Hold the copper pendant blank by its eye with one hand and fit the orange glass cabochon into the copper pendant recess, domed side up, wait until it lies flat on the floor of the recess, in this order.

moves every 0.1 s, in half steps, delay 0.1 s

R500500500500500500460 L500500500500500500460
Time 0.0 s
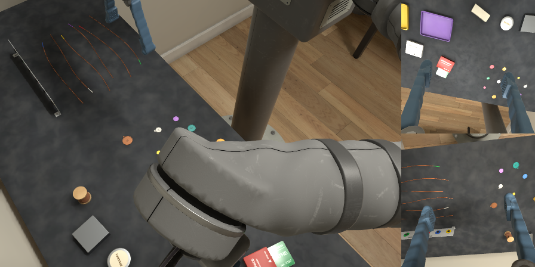C560 R458636396500600500569500427124e419578469 L499623273500600500431500572124e578575290

R499506496503506497460 L502506509500498500460
R497516487508516491460 L505516522500494500460
R495532475514532483460 L508534543498488501500
R492546462519548473460 L512552563498484501500
R488558452523562462460 L515566582498478501460
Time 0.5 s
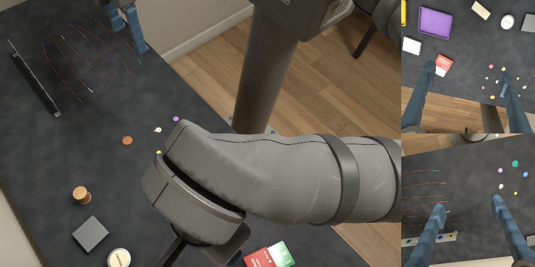C560 R458639393506600504561500421078e419580467 L499626276500600499428500570100e580576290

R488568442524574454467 L518576595498476501460
R487576438518580448500 L520582604500472503460
R487578432513582444500 L522586610500472503460
R486578431506584442500 L524586611500472503467
R483578428502584441500 L522588612501472502500
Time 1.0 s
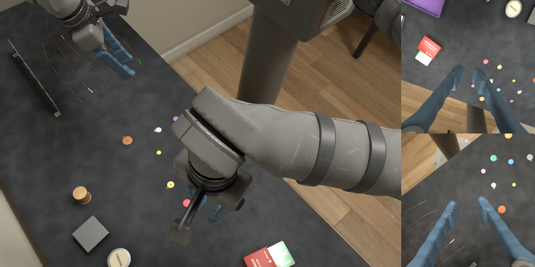C560 R456651383537593508521500402034e419596461 L503639293499600497419501558017e586580289

R482578426495586441500e525640539 L521586611500472503500
R481578425488586442500 L522586610500470500500
R481582425482584445500 L522586610498470501500
R479590426474584448500 L524586611498470501500
R478596434474574457500 L522586610498472501500
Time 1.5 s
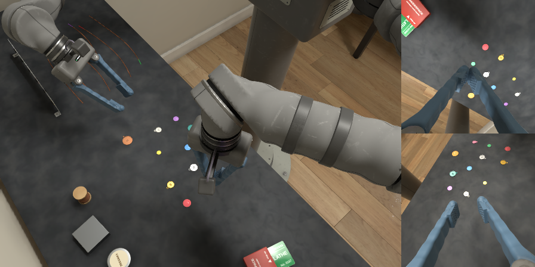C560 R453666369566571476466500406034e424622467 L507656314499600496409501541000e586585289

R480598449476562465500 L524586611498472501500
R482586463481546477500 L521590608498472501500
R488570473484532485500 L520594604498474501500
R493546482489522493500 L518596592500476503500
L515594576501480502500
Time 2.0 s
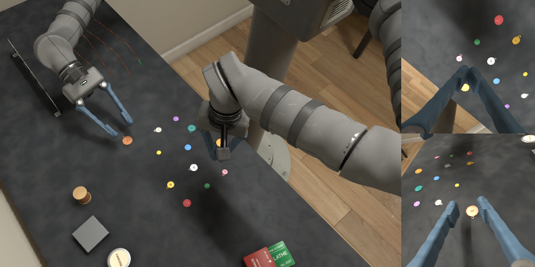C560 R449684358564548440432501427034e435643475 L511675337499600493402501521000e576592289

R499510496497506500500 L511582556501486502500
L508564540500490500500
L505544525
hold
hold
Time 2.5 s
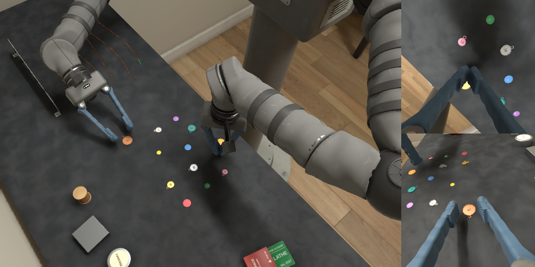C560 R449686358562547437429500430034e437646476 L513689347500600493401501512000e567602292

hold
hold
R500502500500500500474 L500502500
R500506500 L501508502
R503512500 L503516503
R504516499 L503520503
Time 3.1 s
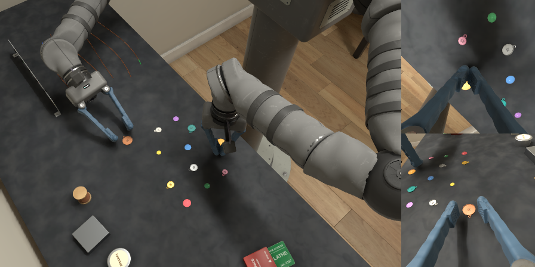C560 R449687358562547437429500430034e437646476 L513690347499600493401500512000e567603292

R504516499 L501518502
R503516497 L500512500
R502512499 L500506500
R502508499
hold
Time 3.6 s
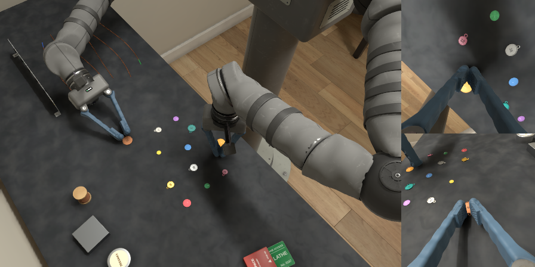C560 R450690357562547437429500430006e438647476 L514693348500600493401500512000e567605292

R500504500
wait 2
R502502499 L501500504
R502500499 L502500512
L498500520500502500500
R502502499 L496498527500506500500
L493498532500510500500
R502502499500500500494 L491500536500514500500e469514510
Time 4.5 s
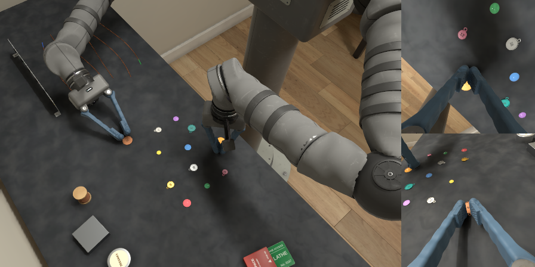C560 R450690357562547437429500430006e438647476 L513693351499600493401500514000e565606293

L490500537500516500500
L491500539500516500500
L492502541501516502500
L492502541500516500500
L494502542500518500500
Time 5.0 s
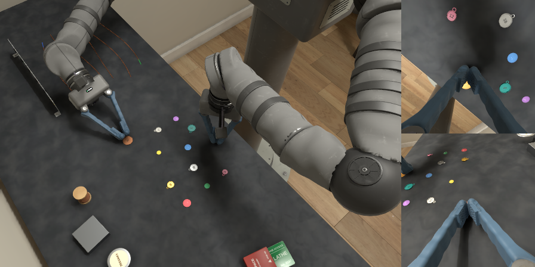C560 R450690357562547437429500430000e438647476 L512692358498600493403500524000e558608295

L495502541498520501500
L497502539496522501500
R500504500 L497502539494524502500
L496504535493528504500
R500506500 L496504529494532502500
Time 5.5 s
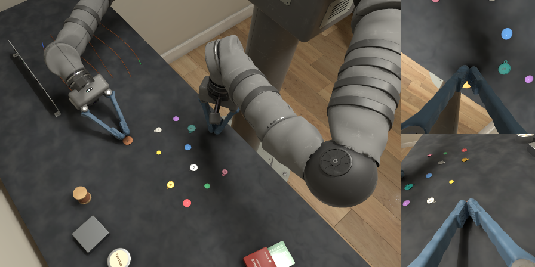C560 R450690357562547437429500430000e438647476 L511692365497600491407500536000e550609298

L498504525495534504500
L498504523497534503500
L501504520497528503500
L502504514498522501500
hold
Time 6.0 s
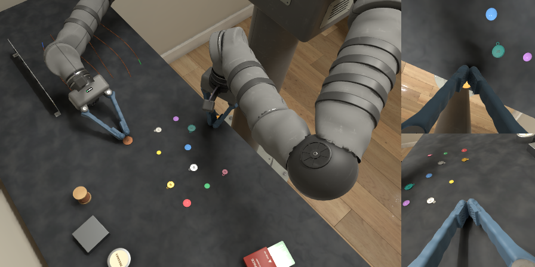C560 R450690357562547437429500430000e438647476 L510692370492599489417500556000e544610301

L501506504
L500506503500502500500
hold
hold
hold
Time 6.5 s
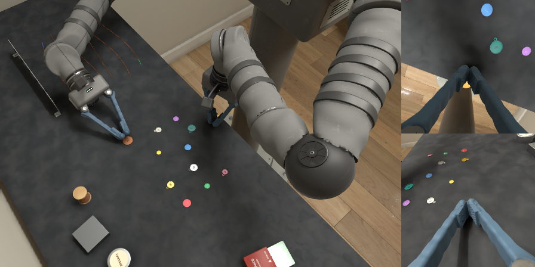C560 R450690357562547437429500430000e438647476 L510692371492599489420500560000e544610301

L503504503
L507502505
hold
L507502505
L505502503
L505502503
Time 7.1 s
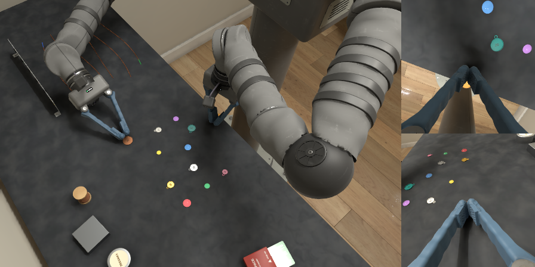C560 R450690357562547437429500430000e438647476 L511692372492599489420500560000e543610301

hold
L503502500
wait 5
L500502500
hold
hold
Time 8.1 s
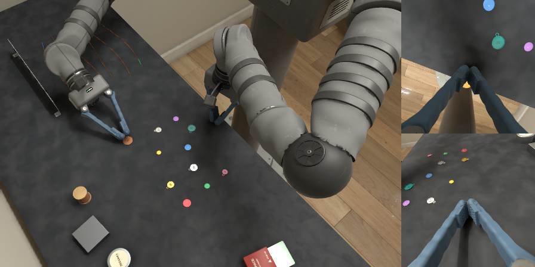C560 R450690357562547437429500430000e438647476 L512692372492599489420500560000e543610302

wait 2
R500504500500500500510 L499500496
R500502500 L498498494500500500527
R500500500 L498490494
R502498499502500499503 L499482496500502500500
R504500499 L505480506502506499500
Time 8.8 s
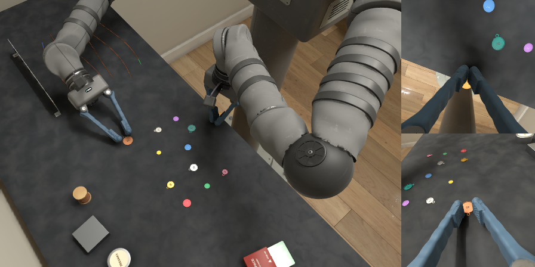C560 R450690357562547437429500430016e438647476 L512691372492599489420500560008e543610301

R507500496 L513486515505514496500
R505500496500500500500 L522494526509522492500
R503500497 L530498532512528490500
L534498537512530487500
R502502499 L531500534511528488493
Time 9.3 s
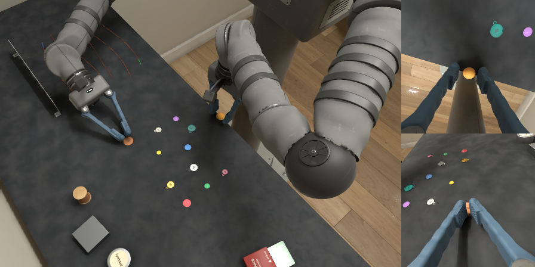C560 R451690357562547437429500430005e438647475 L515689375494600493426500567033e543609301

R500502500 L524508525505522496500e498520507
R500502500500500500495 L516518515498514501500e496526508
L506526508494508508500
L500526503491504511500
L496522498
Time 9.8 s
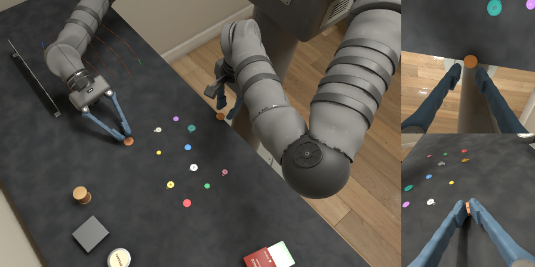C560 R451690356562547437429500430003e438647475 L519692380495600496436500577026e543612302

L493516495495500507500
hold
R500502500
L499502498
R500504500
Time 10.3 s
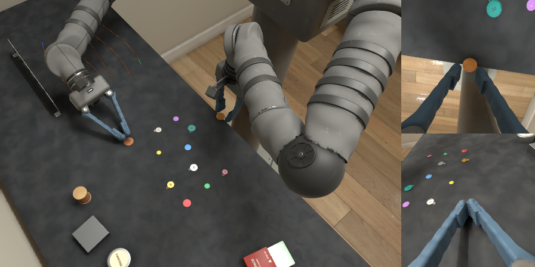C560 R451690357562547437429500430000e438647475 L518694379492599493437500577026e542615303

hold
R500506500
hold
hold
L499502498500500500494
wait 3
L499502498500500500497
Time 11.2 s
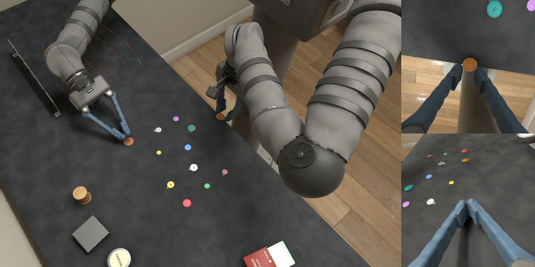C560 R451690357562547437429500430000e439647475 L518694379492599493437500577020e542615303

hold
L499502498500500500490
L499502498502500499490
L500502500502500499510
hold
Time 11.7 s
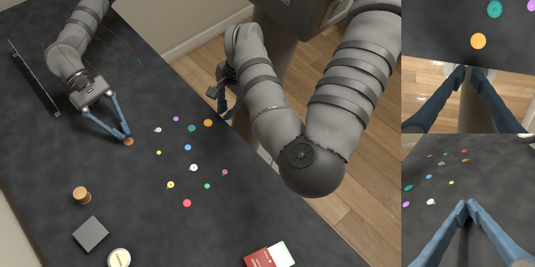C560 R451690357562546437429500430000e439647475 L518694379492599493437500577009e542615303

hold
hold
R500500500 L499500498
hold
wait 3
R500502500 L500494500502500496500
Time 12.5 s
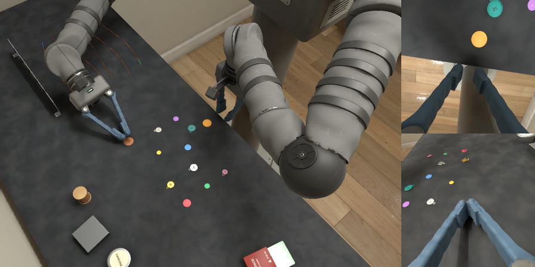C560 R451690357562547437429500430000e438647475 L518694379492599494437500577020e543615303

R500504500 L500488500506500492490
L500482500509500489480
L496478498509500489500
L484476490505500496500
L468476478497500503500
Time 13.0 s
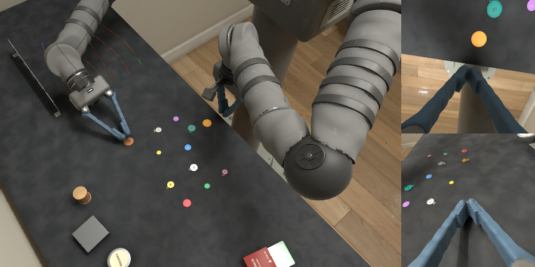C560 R451690357562547437429500430000e438647475 L518692379497600498437500577000e544613302

L450482466489500512500
L438490455483500520500
L431496453481500524500
L432498450479500525500
L437500457483500523500
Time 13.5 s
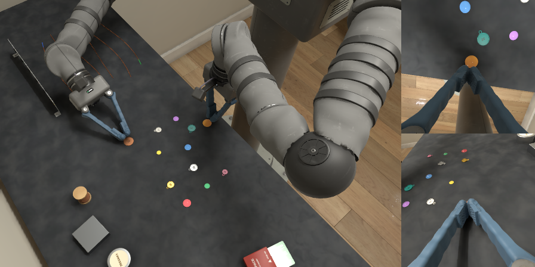C560 R451690357562547437429500430000e439647475 L508689372488599490437500577000e543608301

L448504463484500519500
L465512474
L480518486494500508500
L492520494
L497518497
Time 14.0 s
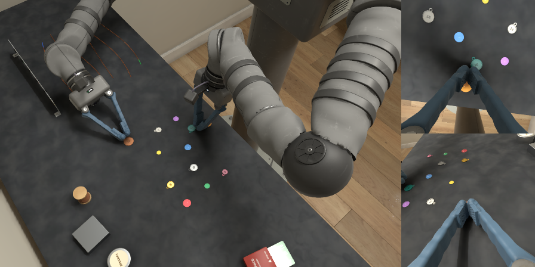C560 R451690357562547437429500430000e439647475 L500690366479596482437500577000e542609302

hold
L500506500
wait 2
L503500503
L508500506502500499500
L516498513505500496500
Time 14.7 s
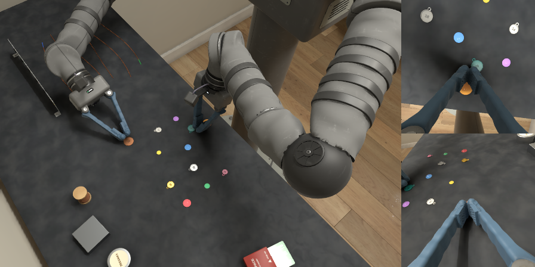C560 R451690357562547437429500430000e439647475 L500692366478596482437500577000e543611302

L521500519506500492500
L527500522509500489500
L529502525510500487500
L531502524510500487500
L529502522510500487500
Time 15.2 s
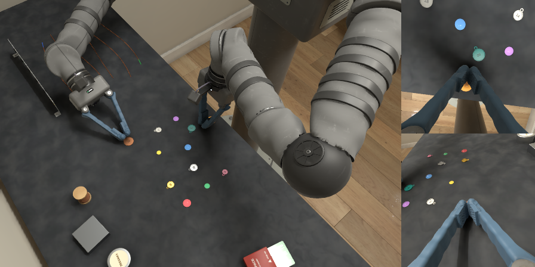C560 R451690357562547437429500430000e439647475 L504692370483598486437500577000e543611302

L525502521508500491500
L521502519506500492500
hold
L508502506
hold
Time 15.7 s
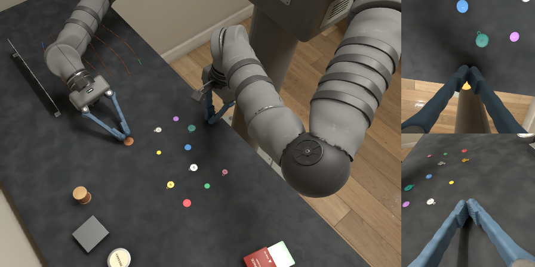C560 R451690357562547437429500430000e438647475 L508692373489599491437500577000e542611302

hold
hold
L501502502
L503500503
L504500505
hold
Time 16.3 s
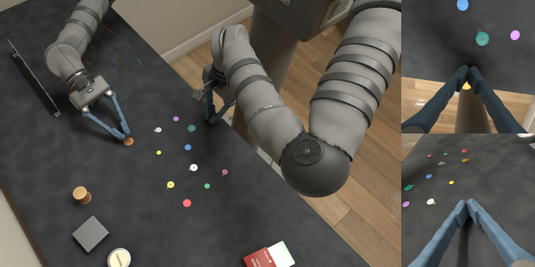C560 R451690357562547437429500430000e438647475 L509692374489599491437500577000e542611302

hold
L501502502
hold
hold
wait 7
L503500500
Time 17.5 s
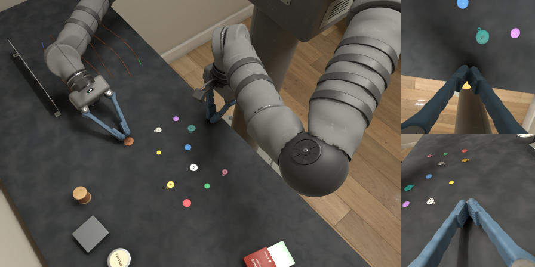C560 R451690357562547437429500430000e438647475 L509692374489599491437500577000e542611302

Le507508499
hold
L500502500
hold
hold
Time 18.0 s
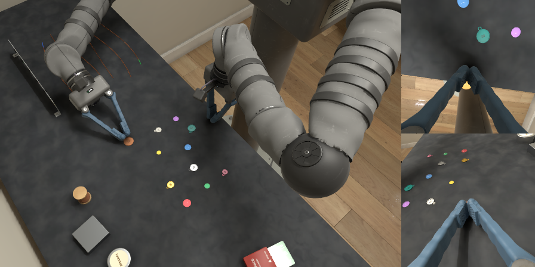C560 R451690357562547437429500430000e438647475 L510692374489599491437500577000e542612302

hold
L497500497
L495498497500500500527
L495490497
L500482500502500499500
L513480510505500496500
L527486522508500491500
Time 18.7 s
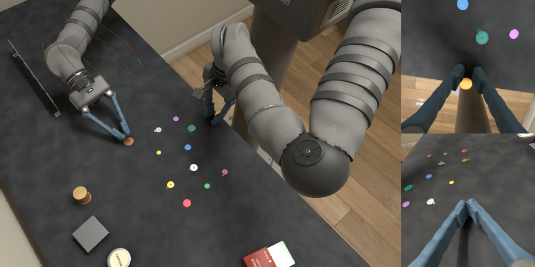C560 R451690357562547437429500430000e439647475 L509691374489599491437500577028e542611302

L540492532511500488500
L545496538511500485493
L540502532
L531510524
L517520514498500501500
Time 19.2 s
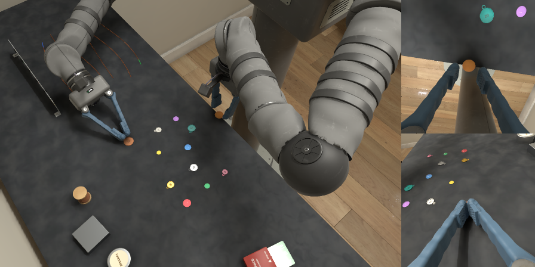C560 R451690357562547437429500430000e438647475 L516689379496600497437500577033e541610302

L508526506494500508500
L501526502492500509500
L499522498494500508500
L496514498
L495508497
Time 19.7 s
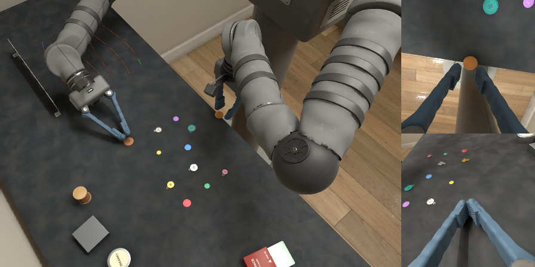C560 R451690357562547437429500430000e438647475 L518694381493600494436500577026e540614304

L495502497
L496500495
L497500497
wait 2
L497500497498500501492
hold
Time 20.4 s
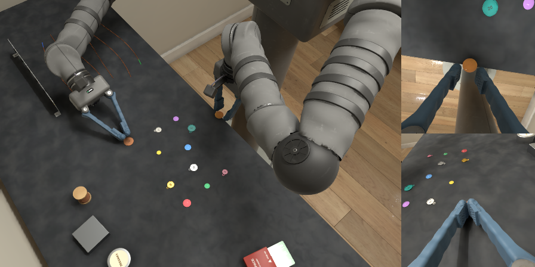C560 R451690357562547437429500430000e438647475 L517694380492599493437500577026e540614304

hold
L497500497500500500504
L499500498502500499503
hold
hold
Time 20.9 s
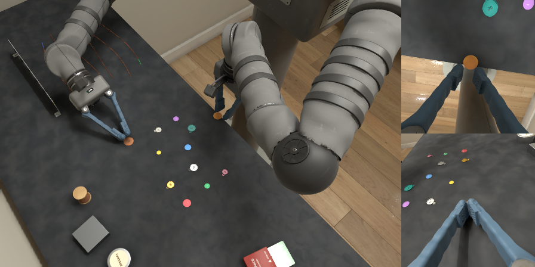C560 R451690357562547437429500430000e438647475 L517694380492599493437500577018e540614305

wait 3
R500502500500500500510 L497500497500500500507
R500500500
hold
R500498500
R497496497
R499488498500500500484
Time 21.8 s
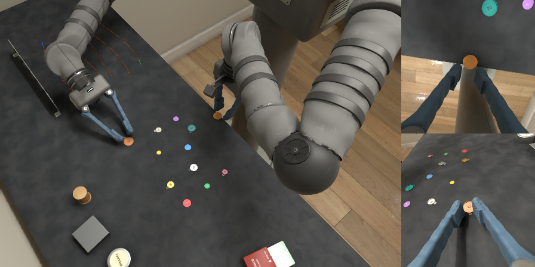C560 R451690357562547437429500430016e438647476 L517694381492600494437500577028e540614304

R506472500500494500500
R519460507500486500500 L499502496498500501500
R549464514500466500500
R580478524501444502500
R608490529501422502500
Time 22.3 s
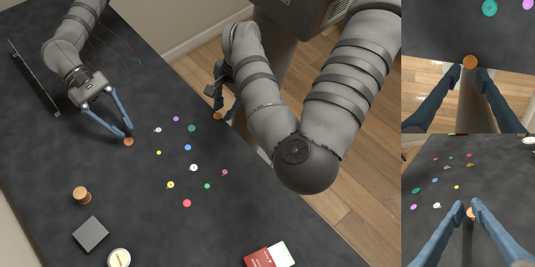C560 R453685358566547441433500426003e437645475 L517694381492599494437500577028e540614304

R625498533503410503500
R633500536501402504500
R636500539501400504500
R634500541501398504500
R631498541501400504500
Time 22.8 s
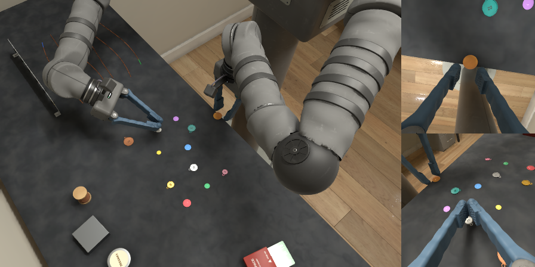C560 R476684364586549485483499401000e435638454 L517694381492599493437500577028e540615304

R627498539501400504500
R620500537501404504500
R607502533500416503500
R587508528500434503500
R565516524500456503500
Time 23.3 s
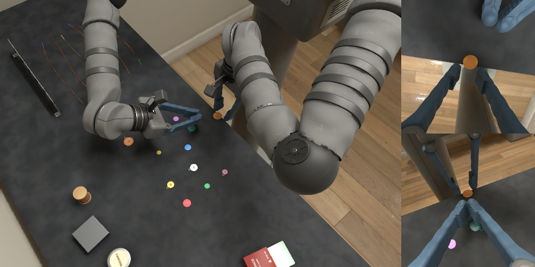C560 R501684371576551540546499411000e444628425 L517694380492599494437500577028e540615304

R547526521498474501500
R530528517
R519526513500494500500
R509520508
R505516503
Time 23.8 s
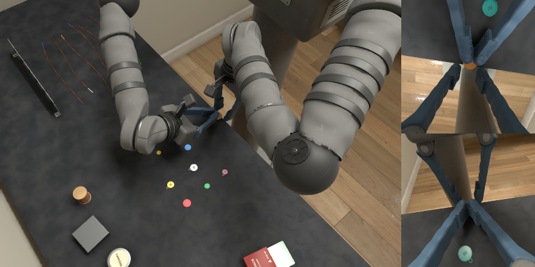C560 R511688375566552554563499423000e451628417 L517694380492599493437500577028e540615304

hold
R500506500
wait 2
R501500502
R504500505
R505498506
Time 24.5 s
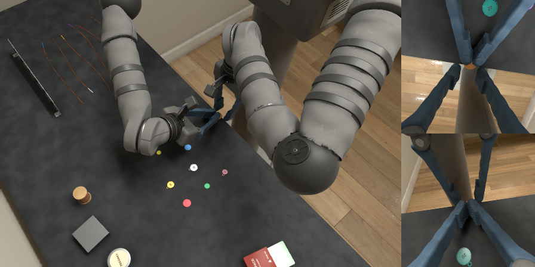C560 R511690376566551555564500423000e451629417 L517694380492599494437500577028e540615304

R506498508
R507498505
R505500503
R507500505
hold
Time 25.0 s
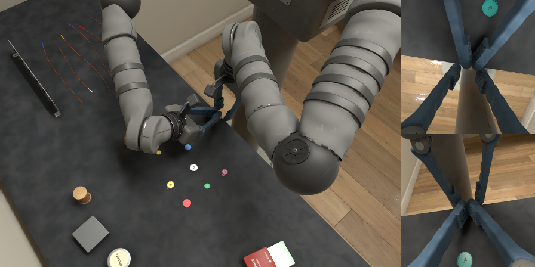C560 R512690377566552555564500423000e451629418 L517694380492599494437500577028e540615304

R505500506
R504502505
R504502505
hold
hold
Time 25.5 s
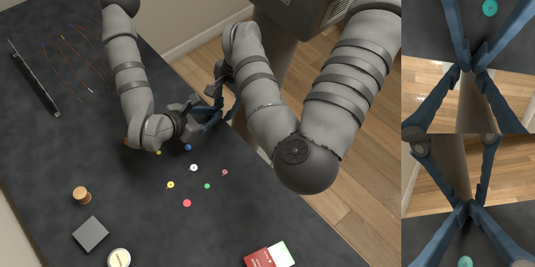C560 R513690378566552554564500423000e450630419 L517694380492599494437500577028e540615304

hold
R503502500
R504502502
R505502503
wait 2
R504502502
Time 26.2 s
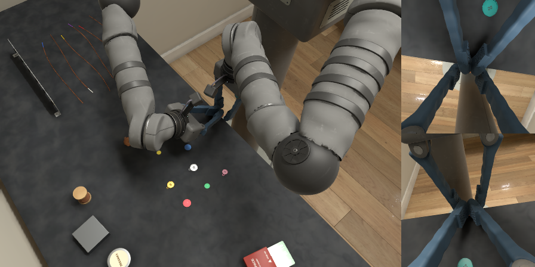C560 R514690378566552554564500423000e450630419 L517694380492599494437500577028e540615304

hold
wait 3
L497500497500500500490
L497500497500500500490
L497500497500500500490
hold
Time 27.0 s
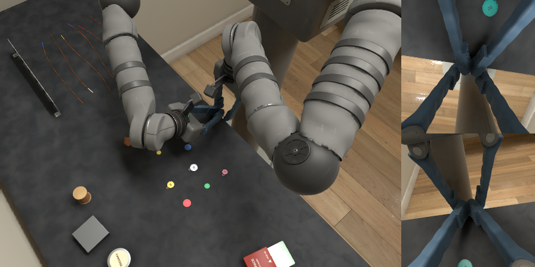C560 R514690378566552555564500423000e450630419 L517694380492599494437500577028e540615304

L497500497498500501494
R501502502
hold
hold
R497500500e501506504
R495496497500500500510
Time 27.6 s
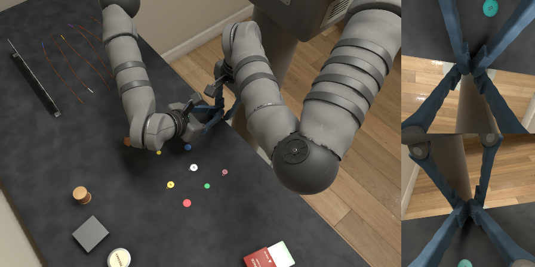C560 R514690378566552554564500423000e450630419 L517694380492599493437500577022e540614304

R485488489
R474478482500504500534
R447466474502516499500 L499498498
R416460469502532499500 L498494501500500500500
R391468464500558497500 L497484505503500497500
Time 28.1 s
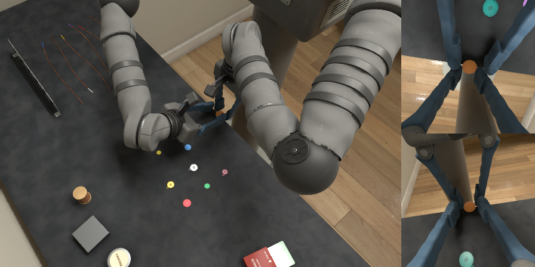C560 R511687376567552553562500422034e449629419 L517694380492599493437500577022e540614304

R380482460500578497500 L490474506505502496500
R374492460502592496500 L476472494503514495500
R373498458502598496500 L461474476500532497500
R370498458500600494500 L437482451500552500500e536480475
R367500458499602496500 L417488436500568500500e548486473
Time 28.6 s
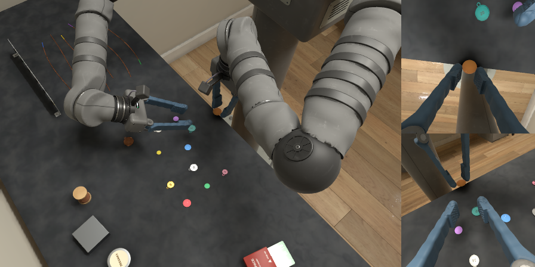C560 R489683368585550516518500402034e437632439 L514690380494600495441500581022e540610303

R364500458499602496500 L401494427502578499500e545492475
R364502458499600496500e504552638 L393498423502586496500e530494485
R374504463499592496500e514548619 L389500421500590494500
R388510467497580497500 L386500421500590494500
R413516474499562498500 L386500421499590496500
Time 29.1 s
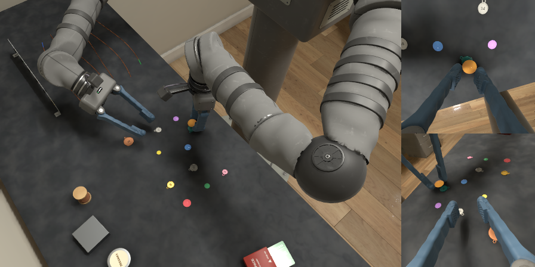C560 R463683360578548460454500411034e434641466 L496689366494600499488500599022e546608299

R438518482499546498500 L384500422499590496500
R464514489 L387500423497590497500
L390500426497588497500
L402502434497578497500
R499500498498502501500 L416504448496566498500
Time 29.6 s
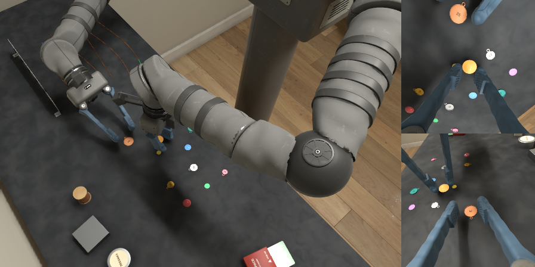C560 R451686357563547438430501429034e437645475 L474689351499600501546499589022e541609302

L437510472497544500500
L455514494497526500500
L474512504
L487508506
hold
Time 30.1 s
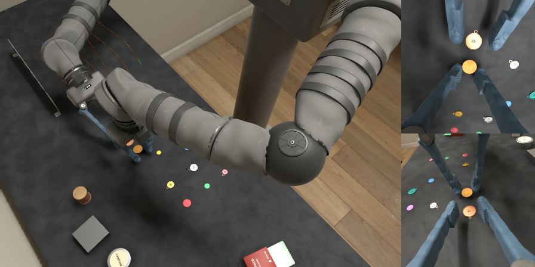C560 R450686357562547437429500430034e437646476 L461691346501600501571499571022e534611307

L498502501500500503500
hold
hold
hold
R500506500500502500474
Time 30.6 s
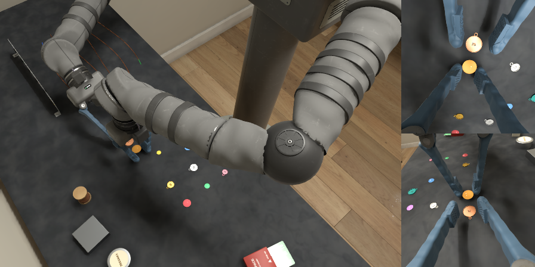C560 R450686357562547437429500430034e437646476 L461691346500600500571500570022e534611307

R500512500
R501516502
R501516502500502500500
R503514500
R502512499
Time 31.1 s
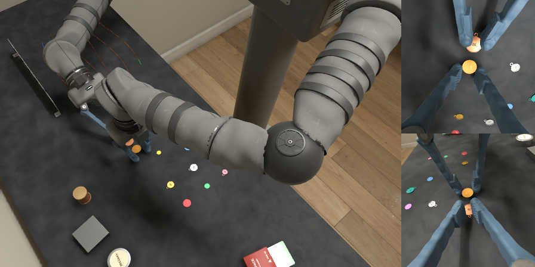C560 R451688357562547436428500430006e438647476 L461691346500600500571500570022e534612307

R502510499
R502510499
R502508499
hold
hold
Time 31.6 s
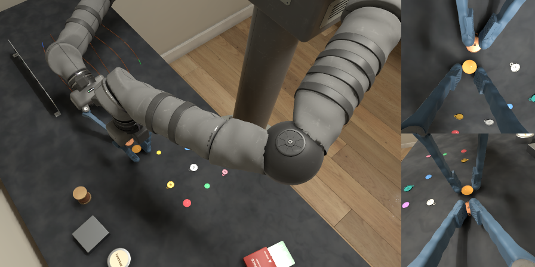C560 R451690357561547436428500431006e439647476 L461691346500600500571500570022e534612307

R502502499500502500495
hold
hold
R502502499500500500500
hold
hold
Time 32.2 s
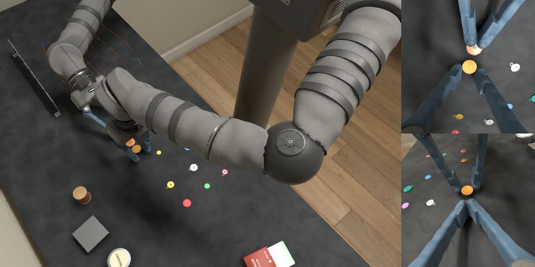C560 R451690356561547436428500431000e439648476 L461691346500600500571500570022e534611307

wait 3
R499504498
hold
hold
R499506498 L500500500
hold
hold
R499502498
R502498499
R503496497
R507496496
hold
R504500499
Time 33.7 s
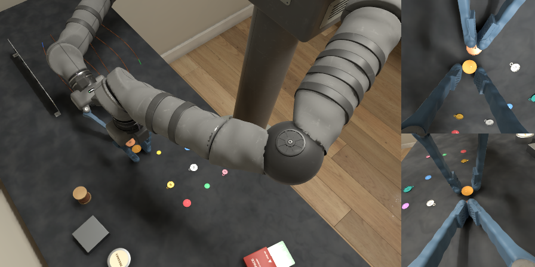C560 R451690356561547436428500431000e439647476 L461691346500600500571500570022e534611307

R502502499
R500504500
R500504500
R500504500
R500506500
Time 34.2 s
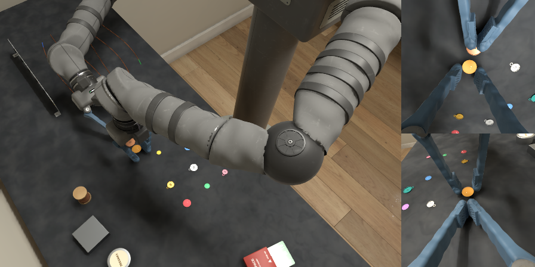C560 R452690356561547436428500431000e439648476 L461691346500600500571500570022e534611307

hold
hold
hold
L494500508499500498500
L487502516
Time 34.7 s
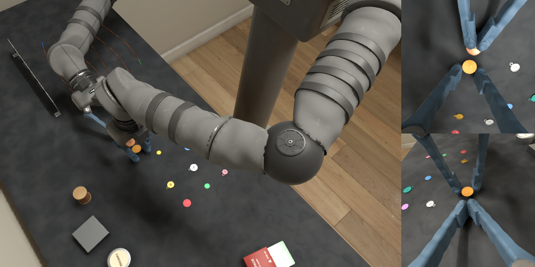C560 R452690356561547436428500431000e439648476 L461691346500600500571500570022e534611307

L481502524497500497500
L479504525
L481502524497500497500
L483502520497500497500
L486500514495500497500
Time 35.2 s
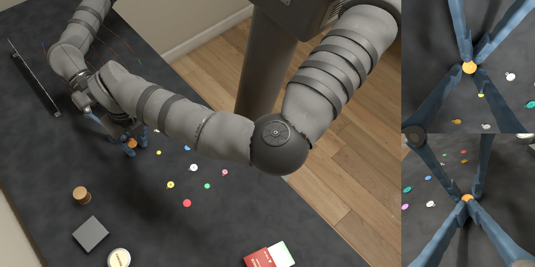C560 R452690356561547436428500431000e439648476 L457692350501600499571500570022e529611311

L491500508493500495500
L495500504491500492500
L498500501488500489500
L500500500486500486500
L498498501486500486500
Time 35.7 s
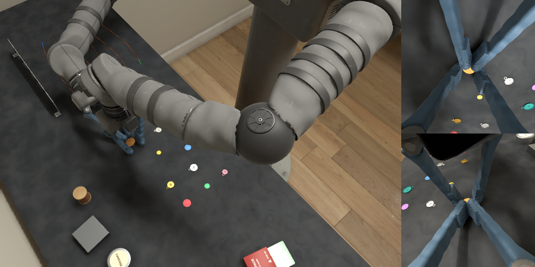C560 R452690356561547436428500431000e439648476 L456692352505600494571500570022e524610315

L498498501486500486500
L498498501487500488500
hold
L498500501494500492500
L498502501
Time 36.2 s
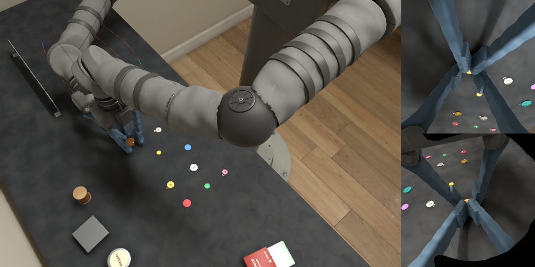C560 R452690356561546436428500431000e439648476 L456691352514598485571501570022e517607321

L497504503
L497504503
L498502501500500500505
L498502501
hold
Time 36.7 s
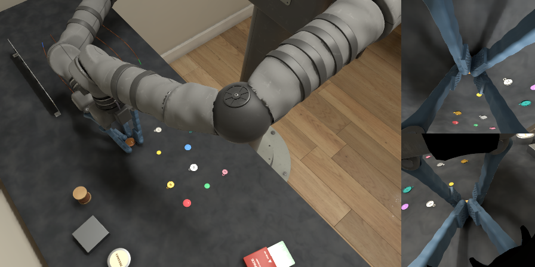C560 R452690356561547436428500431000e439648476 L456692352516597484571500570022e515607323

hold
L500500500500500500514
L502498499
L507494496
L512490490
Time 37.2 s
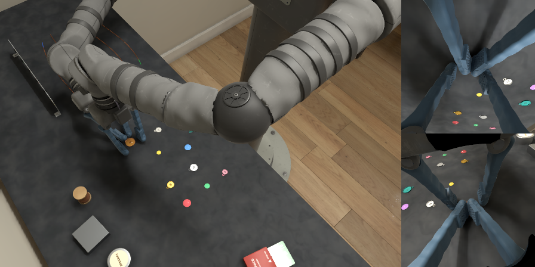C560 R452690356561547436428500431000e439648476 L455692352516597484571500570042e515607323

L517484483
L520484480
L519486479
L513490484
hold
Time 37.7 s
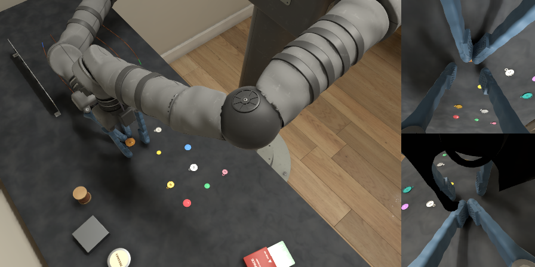C560 R452690356561547436428500431000e439648476 L458689349516597484571500570041e518605319

hold
hold
hold
L505488496500500500528
L509476492
L512466487
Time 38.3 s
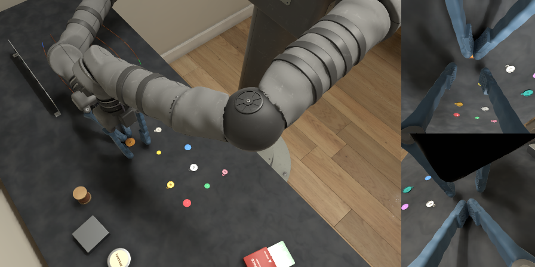C560 R452690356561546436428500431000e439648476 L459688348516597484571500570041e519605318

L515462484
L515458484
L517458483
L515458484
R501506502500500500510 L517458483
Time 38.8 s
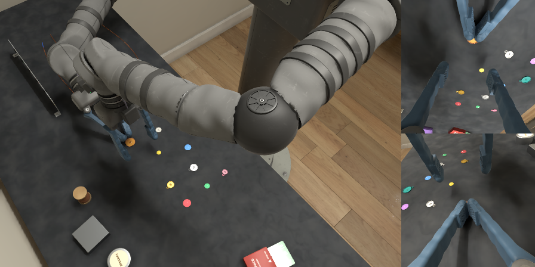C560 R452690356561547436428500431000e439648476 L462680345515597484571500570069e522599314

R501502502 L515458484
R501500502 L515456484
R501494502502500499508 L514460486
R503488503502500499540 L512466487
R495470507500500500540 L509476492
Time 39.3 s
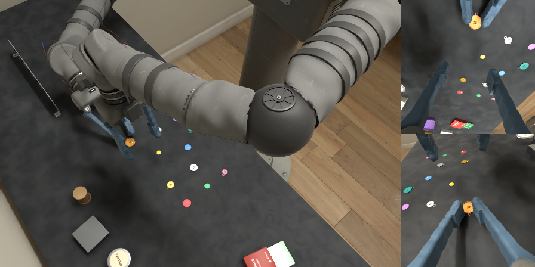C560 R452690356561547436428500431016e439648476 L465672342515597484571500570069e525593310

R483452514500500500540
R471436527500500500540
R461428538500500500540
R458426546500500500516
R459430545
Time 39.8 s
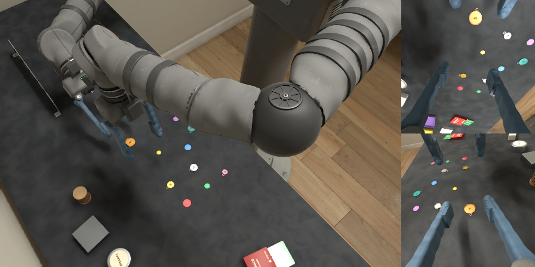C560 R447679360561547436427500431056e436644480 L466670341516597484571500570069e526591309

R464442538
R474454528
R483472517
hold
hold
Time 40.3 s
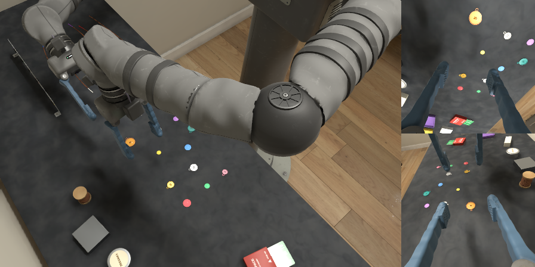C560 R442670366560547436427500431070e432638486 L466670341516597484571500570069e526591309

hold
hold
hold
hold
hold
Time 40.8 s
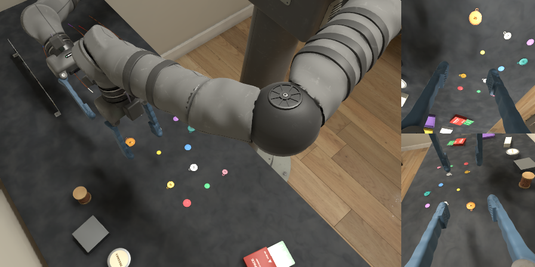C560 R441669367561547436427500431071e432637487 L466670341516597484571500570069e526591310

hold
hold
hold
hold
hold
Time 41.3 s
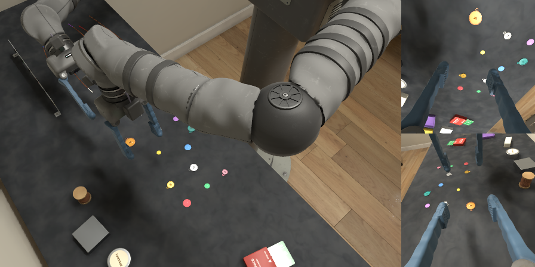C560 R441669367561547436427500431071e432637487 L466670341516597484571500570069e526591310

hold
hold
hold
hold
hold
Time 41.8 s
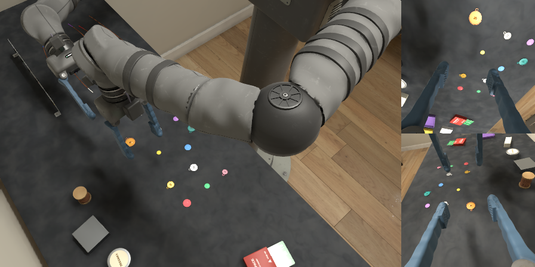C560 R441669367561547436427500431071e432637487 L466670341516597484571500570069e526591310

hold
hold
hold
hold
hold
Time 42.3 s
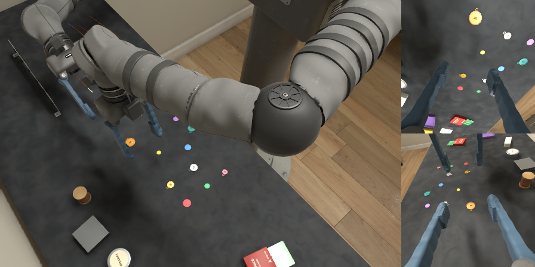C560 R441669367561547436427500431071e432637487 L466670341516597484571500570069e526591310

done
